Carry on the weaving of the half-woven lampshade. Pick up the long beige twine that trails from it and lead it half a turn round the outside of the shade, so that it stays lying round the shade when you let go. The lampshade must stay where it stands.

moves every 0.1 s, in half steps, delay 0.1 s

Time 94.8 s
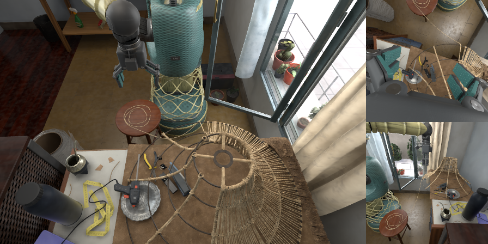C555 R460629384500600500600500504112e387574480

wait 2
Re499496498
Re497490499
Re497484497
R503502501e494480496
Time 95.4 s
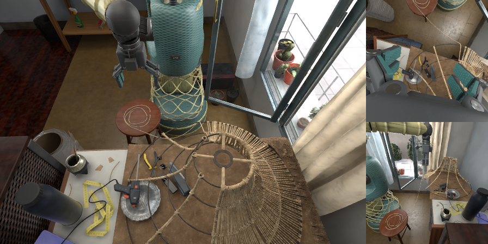C555 R460629384500600500600500504112e387573479

Re494476496
Re494472496
Re493470494
Re492468492
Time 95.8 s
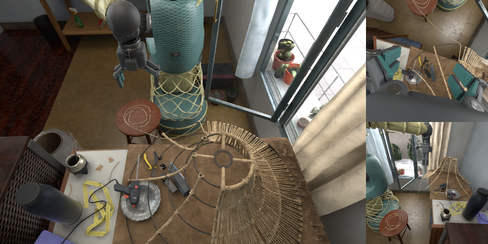C555 R460629384500600500600500504112e385567478

Re492466492
Re492466492
Re494466492
Re494466492
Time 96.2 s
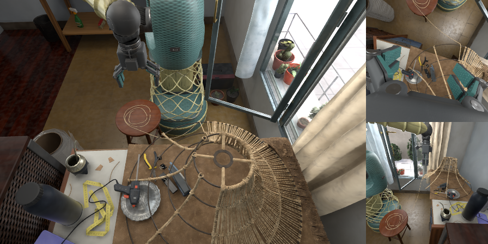C555 R460629384500600500600500504112e384559476

Re494466492
Re494468492
Re497470493
R501498502e498474494
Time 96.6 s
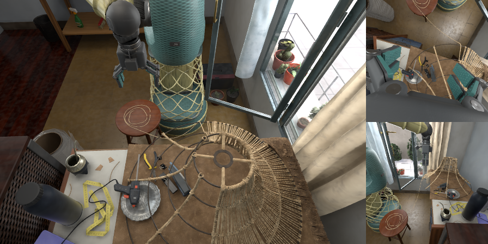C555 R460629384500600500600500504112e383552475

Re498478494
Re498482494
hold
Re499492498
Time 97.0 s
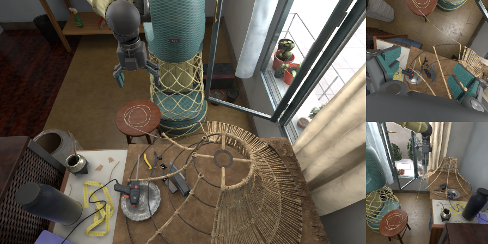C555 R460629384500600500600500504112e383549473

hold
hold
hold
hold
R494518516503506501500
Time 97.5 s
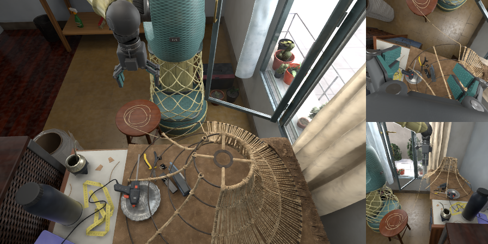C555 R460629384500600500600500504112e383548473

R486538534503514503500
R480556550505520502500
R476566558508524503500e481498517
R472576564508528503500e481500517
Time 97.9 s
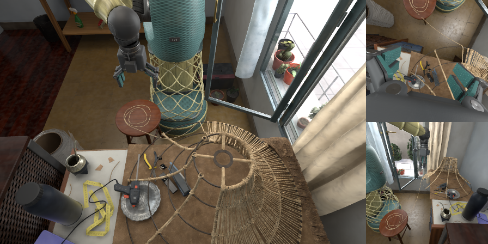C555 R457639392499600503600502493112e380547477

R471578566508530503495e485496515
R472578568509528505500e488496514
R472580568509528505492e491498510
R473580565509528505500e492500508
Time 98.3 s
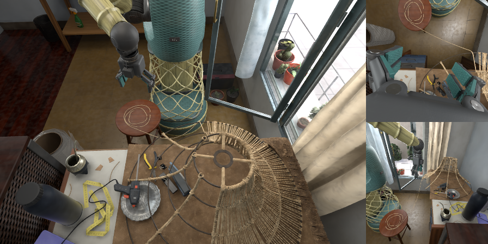C555 R450656406497600509596506472105e377547480

R471578566508528503495
R472578568508528503500
R472578568509528505495e500502496
R473580565509528505500
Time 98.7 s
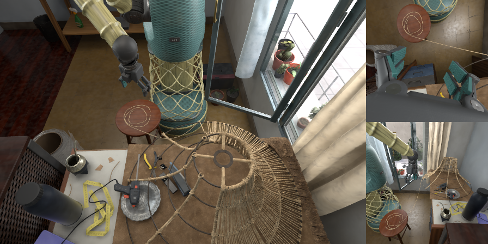C555 R444673420497599515587510452095e377546480

R472582564508530503495
R472580564508530503500e508508484
R473580565509528505495e508512477
R473582565509528505500e510516472
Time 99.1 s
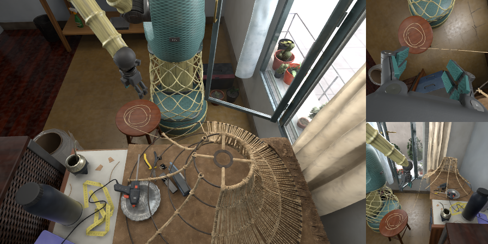C555 R438691434498598522574516435086e379548476

R474582563508528503494
R474582563508528503500
R474582563509528505495e520526455
R474584563509528505500e518532449
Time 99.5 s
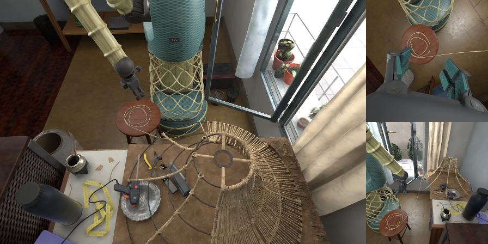C555 R432710448501596528559522422075e382553468

R473584561506528504495e522536448
R473584561503524503500
R475584560499518503495
R475586560497516503500
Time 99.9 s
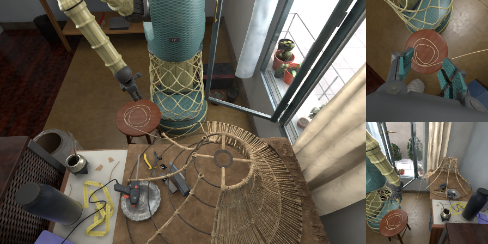C555 R427728461504595532542527413066e389561456

R475586558495516504495
R475584558494516502500
R475586558496514502495
R475588558497514503500
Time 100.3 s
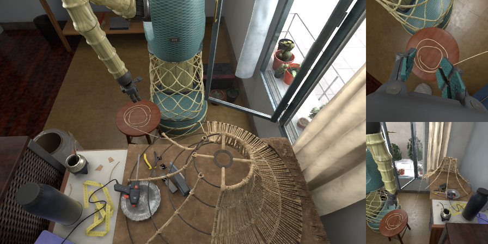C555 R421747474506596528531525408056e407577438

R476586556497516503500e597622421
R476584556495516504500e581630429
R477582553495514504500e560636442
R478576546497512503500e540626455
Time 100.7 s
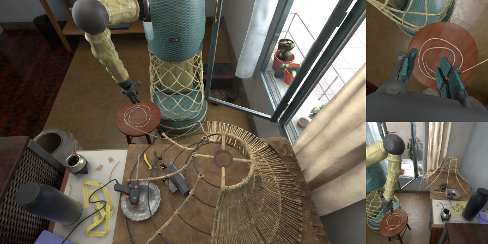C555 R416766486507596525520524405054e423604423

R481566543498512501500e521614467
R484556539496510502500e510602478
R487546531496508502500e505582485
R492526516
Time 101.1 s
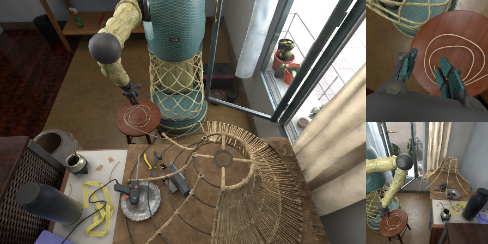C555 R412780495509597523511522403054e425626417

R496508506501502502500
hold
hold
R507514501491500504500
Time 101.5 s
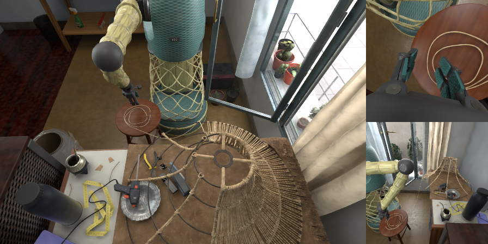C555 R411782496508597523510522403054e426628417

R514530503479500507500
R517538504473500509500
R512538504473498509500
R508538503480498508500e573584509
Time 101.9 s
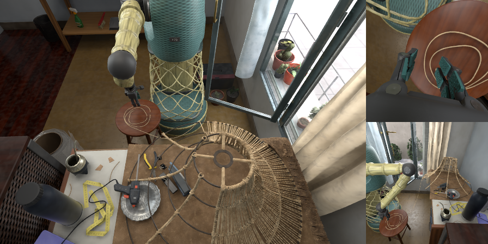C555 R414789497504600509509508401054e443645416

R505536502485500506500e549568508
R504532500e529550507
R500528500e508532503
R500522500e499522503
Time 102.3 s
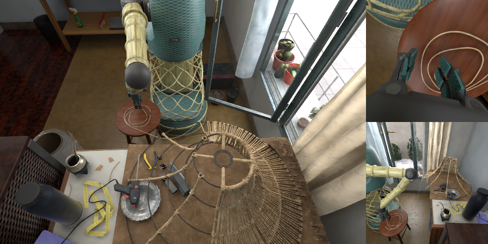C555 R415796497500600500509500400054e450656418

R500516500e501516502
R500512500e501512502
R500510500e496510502
R500508500e500506500
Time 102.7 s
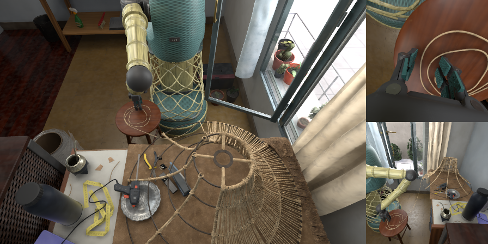C555 R415799497500600500509500400054e450659418

R500506500e498506501
Re498506501
hold
hold
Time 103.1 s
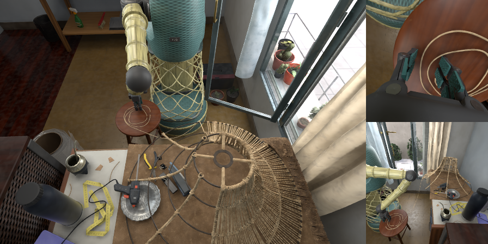C555 R415800497501600500509500400054e449659418

hold
R500506500498500501490
R500504500498500501490
R501504497498500501460
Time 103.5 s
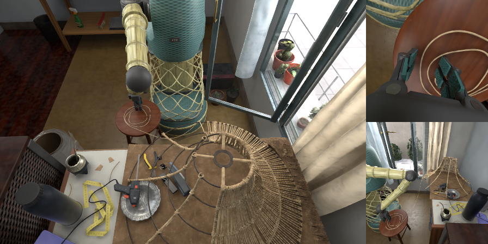C555 R415800498500600500509500400047e449659418

R500506496498500501460
R501506497498500501466
hold
hold
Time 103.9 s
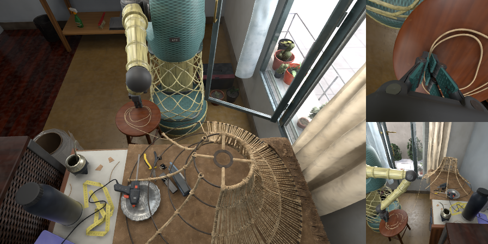C555 R415800497500600499509499400005e450659418

hold
Re484500498
Re464496496
Re455494495
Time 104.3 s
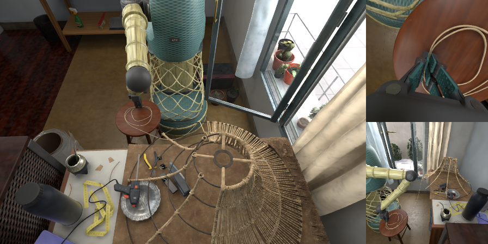C555 R415800497500600499509499400005e446658417

Re452492494
R500490496501498502500e448474494
R501460487
R499432472500494500500
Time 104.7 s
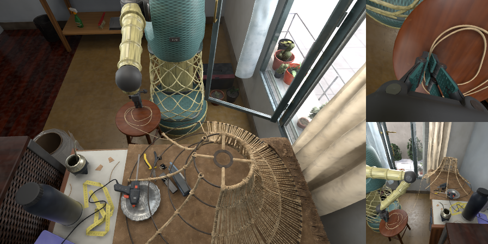C555 R415798496500600499510500400005e437652416

R497420451500490500500
R496420434502488499500e505364511
R494424424502486499500e505356517
R497428421500482500500e506364526
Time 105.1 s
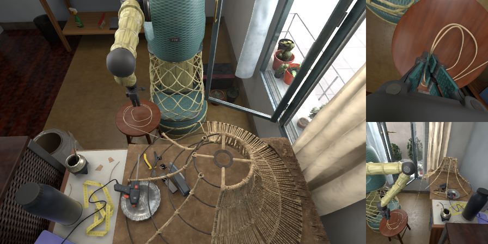C555 R414781485500600500517500401005e437624418

R502426421500474500500e514366533
R507428428500468500500e522376538
R510434442500464500500e525396539
R512442452500462500500e526412537
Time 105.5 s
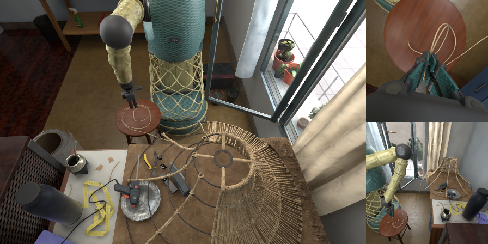C555 R415766469500600500536500407005e441597425

R514448460500462500500
R513452464500462500500
R514454470500462500500
R514454472500462500500
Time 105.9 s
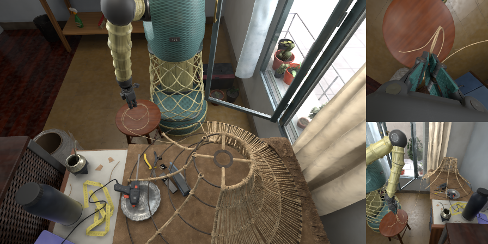C555 R417755461500600500561500421005e445582433

R513454475500462500500
R513454475500462500500
R513452475500462500500e490438543
R512450476500462500500e478436546
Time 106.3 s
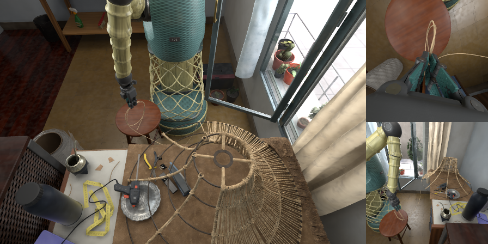C555 R420745455500600500581500441005e446569442

R512448478500462500500e462434548
R512446478501462497500e439432551
R510448472502462499500e403436553
R510448466500462500500e361442556
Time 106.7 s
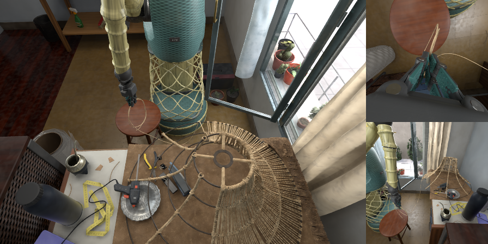C555 R422733450500600500594500467005e433554453

R509448464500462500500e336456558
R507446465499462498500e330472560
R510446468501462497500e341488560
R513448469500462500500e363500555
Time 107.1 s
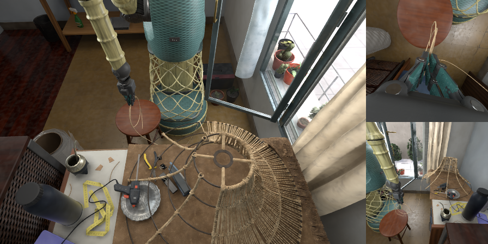C555 R424721442500600499600500494005e399547466

R511448469500462500500e386508550
R510448468500462500500e406510544
R510448468500462500500
R511448469500462500500
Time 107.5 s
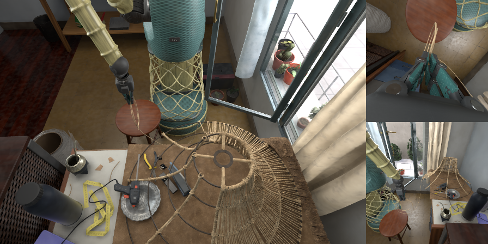C555 R426710435500600500597500523005e378549476

R512448467500462500500
R512450467500462500500
R511450465500462500500e451518518
R512448467500462500500
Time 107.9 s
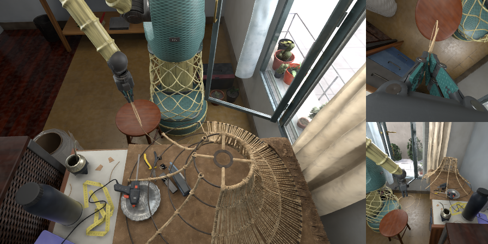C555 R429699428500600500587500549005e366552481

R513450464500462500500
R514450462500462500500
R515450459500462500500
R515452459500462500500e481518495
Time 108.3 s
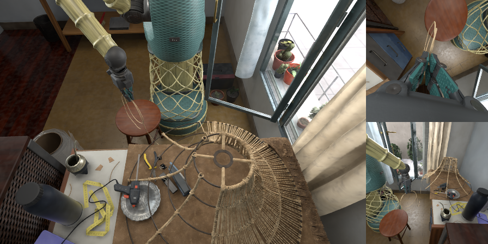C555 R431688420500600500570500572005e361555483

R515452459501462502500e487518490
R516452454502462504500
R517454452502462504500
R519456451502462506500
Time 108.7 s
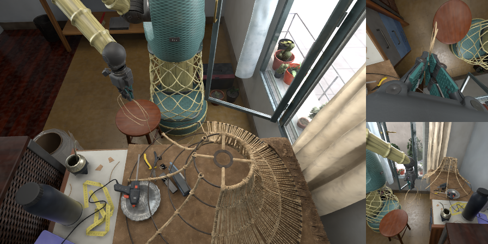C555 R434677411498600501547500588005e360558480

R517456452502464506500
R516458454502466506500
R515462457500470506500
R512472467500476506500e516502482
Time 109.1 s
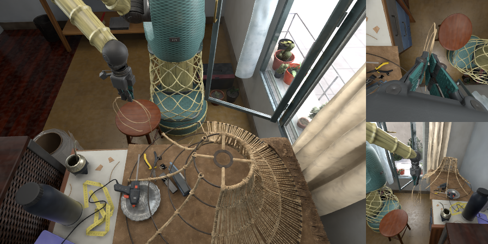C555 R438668401494600502522500598005e365558475

R508486484
hold
hold
hold
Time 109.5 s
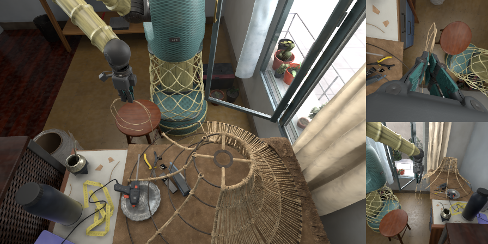C555 R439665398491600501515500599005e366558474

hold
R500500500500498500500
hold
hold
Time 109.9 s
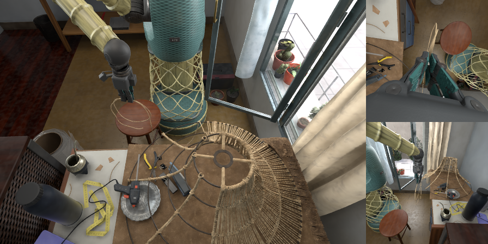C555 R439665398491600501514500599005e365558474

hold
R505484481499488503500
R509468459500474506500
R511460448501468508500
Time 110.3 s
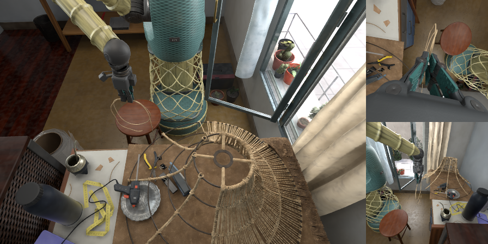C555 R439663395490600500508501600005e368558472

R511460443499464509500
R511456439498462510500e530502474
R512454436496462512500e532502474
R514454436496462512500e535500475
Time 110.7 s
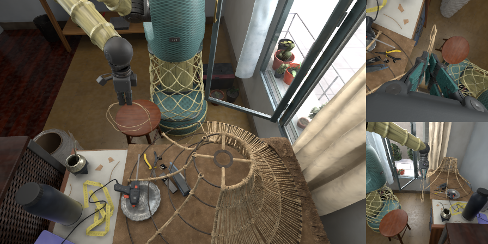C555 R441654382484599497482500598005e374559467

R513456434495462513500e536498478
R513456434492464512500e536498478
R515456431493464514500e536500478
R517456428492464512500
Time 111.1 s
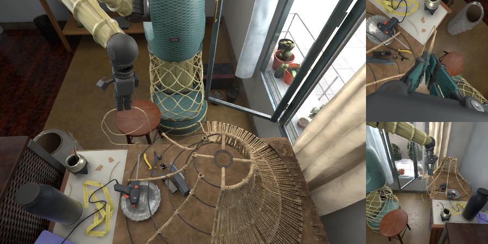C555 R444644368477597488456500590005e382559462

R519458425490464513500
R518458423488464514500
R521460420486464514500e534506477
R523462415484464513500e533510475
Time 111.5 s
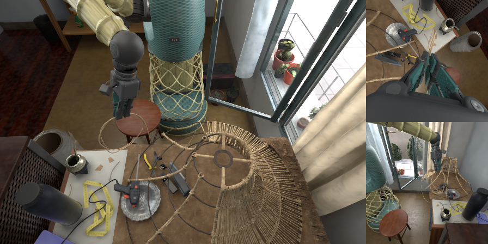C555 R448635352472593476433499575005e390559457

R524466412483466511500e534510477
R527468413483466511500e534512477
R528468412479466513500e534512477
R531474413477468512500e532514478
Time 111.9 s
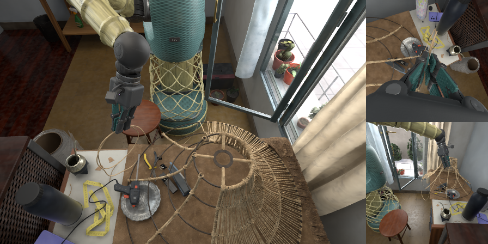C555 R453627333472587459417500556005e398562451

R532476411476468510500e529516477
R537476411476470510500e529518475
R541478411473470509500e529522475
R547480411473470507500e530524474
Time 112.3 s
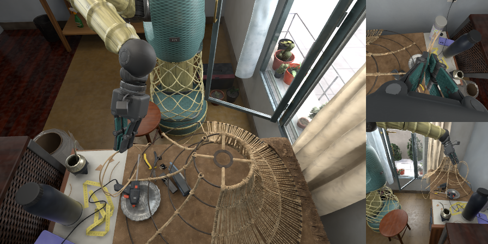C555 R460622314477577440407499536004e405567445

R552480411470470506500e532526474
R558478411469472504500e538528471
R568482413469472504500e543534469
R576480416467476503500e550536470
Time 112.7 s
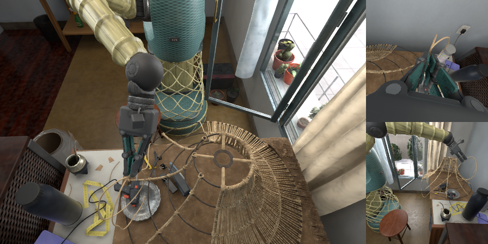C555 R472618295488562423401500516003e414573439

R583480420463478500500e559536471
R589482428464480496500e563536474
R595482437462482492500e567538474
R599484446463484489500e572542476
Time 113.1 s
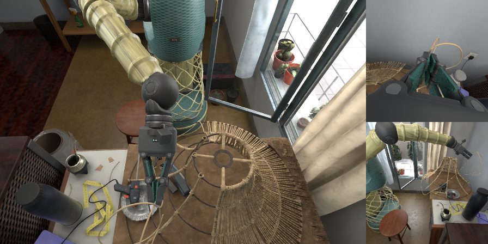C555 R489614278500542409400502500003e428582432

R606488452467486488500e579550476
R610490463474486489500e581556477
R614494472480486489500e583560481
R616498486483486490500e579556487
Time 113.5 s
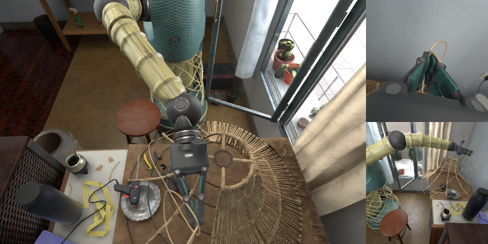C555 R511611269512521403401508489003e445594427

R618498496485486489500e579550493
R617500510490488491500e575544499
R616498523493488494500e566532503
R609496537496488495500e551510509
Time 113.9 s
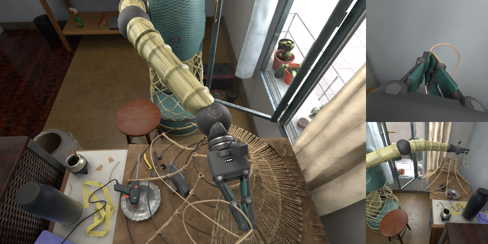C555 R536611269522512403403513479003e461603427

R603494550497488497500e536490513
R595494562499488498500e520474516
R590500571500486500500e509466516
R579514575500488500500e499466513
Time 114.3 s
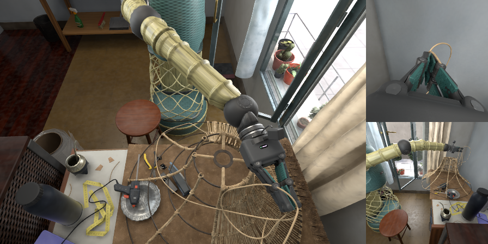C555 R558610280531510405405514471002e466598430

R572528578e496470512
R560548577506502498500e501482508
R550568572508508494500
R539586562511512491500
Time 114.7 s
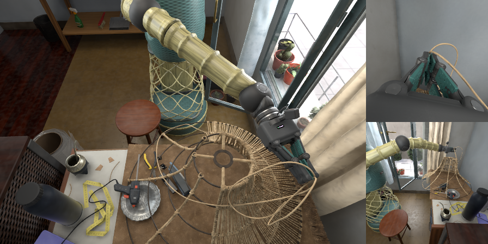C555 R572618297533511406406516469002e467594432

R528596551512514488500e518520497
R521602541514516486500e518536490
R517602530515516483500e521546487
R514600518518516480500e523552488
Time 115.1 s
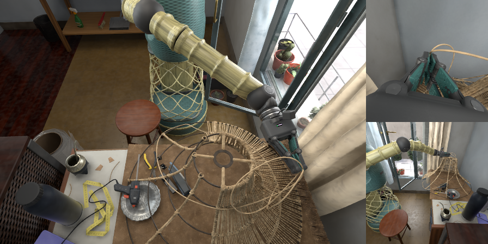C555 R578639307524517405406527481002e470600431

R511590511518516480500e521554489
R508574503516514480500e517552489
R507564501513512479500
R504554500510510483500
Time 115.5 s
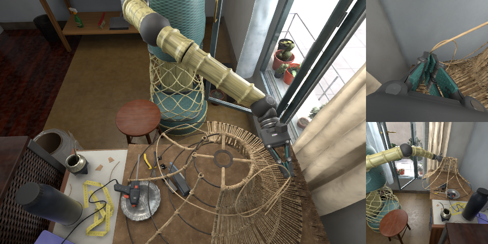C555 R580657309517525405410543495002e474611428

R504548500508510484500
R504538498509508485500
R502532499508508488500e507530495
R499516498
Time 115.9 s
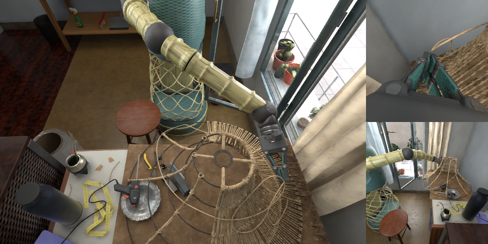C555 R581667309514530406415553504002e477618427

hold
R500500500
hold
hold
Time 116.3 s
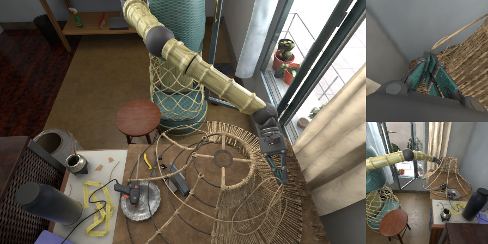C555 R581668308513531406416554506002e477619427

hold
R501498502
hold
R500500500499500498540
R500500500499500498540
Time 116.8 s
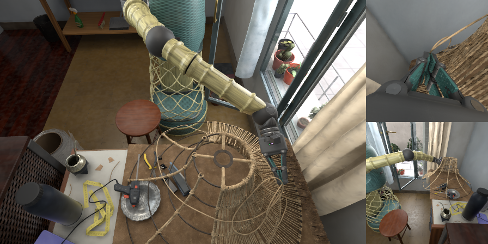C555 R581668308514530406416555506007e477619427

R500500500500500500540
R500498500500500500524
hold
hold
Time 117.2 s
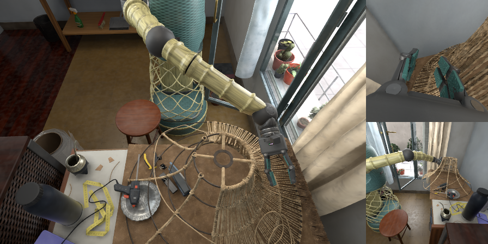C555 R581668308514530406417555506050e477619427

R501498508501500502510
R503490533501498508500
R505478563502494514510e478448505
R502462584504492520500e474426511
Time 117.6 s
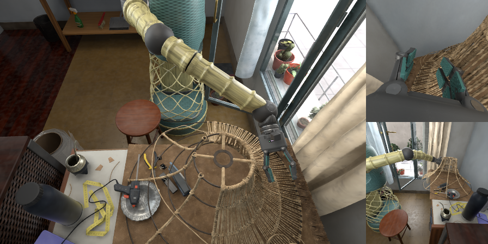C555 R582666315514532406414550504068e475613428

R502452588506492526509e478416520
R502438582510492530500e482414525
R499426574516492532510e484416528
R494416563519492531500e482422529
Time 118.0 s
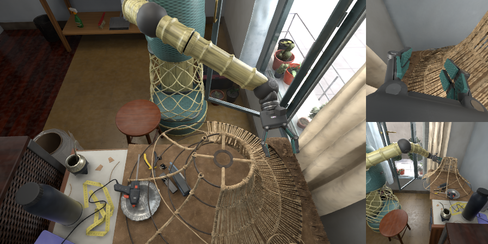C555 R582654333512541409405531501085e470595433

R494418552522490528510e485436526
R493422540522490528500e488448522
R494426533521492524510e490462517
R494434526521492519500
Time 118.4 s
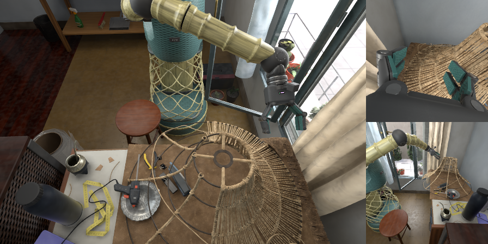C555 R581637342509556417401512498102e467583438

R495444524520492518510
R494452518515494515500
R497464514511494511500
R499480507507496506500
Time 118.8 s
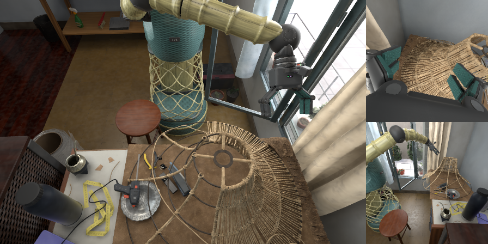C555 R580627346506566425400501493112e467579440

hold
hold
hold
hold
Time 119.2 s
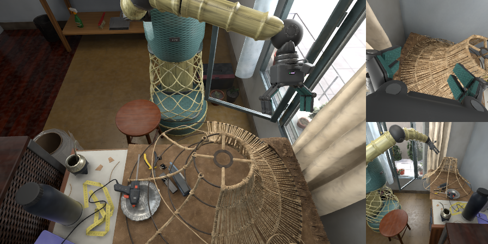C555 R579626347506567426400500492112e467579440

hold
hold
hold
hold
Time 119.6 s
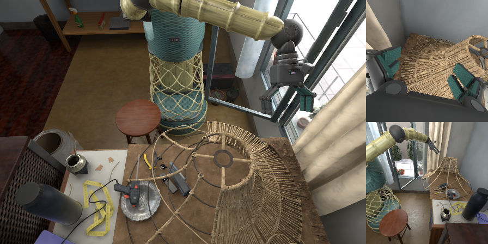C555 R579626347506567426400501492112e467579440

hold
hold
hold
hold
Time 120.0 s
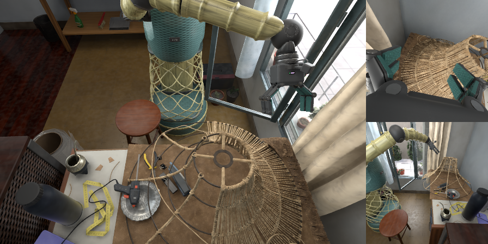C555 R579626346506567426400501492112e467579440

done
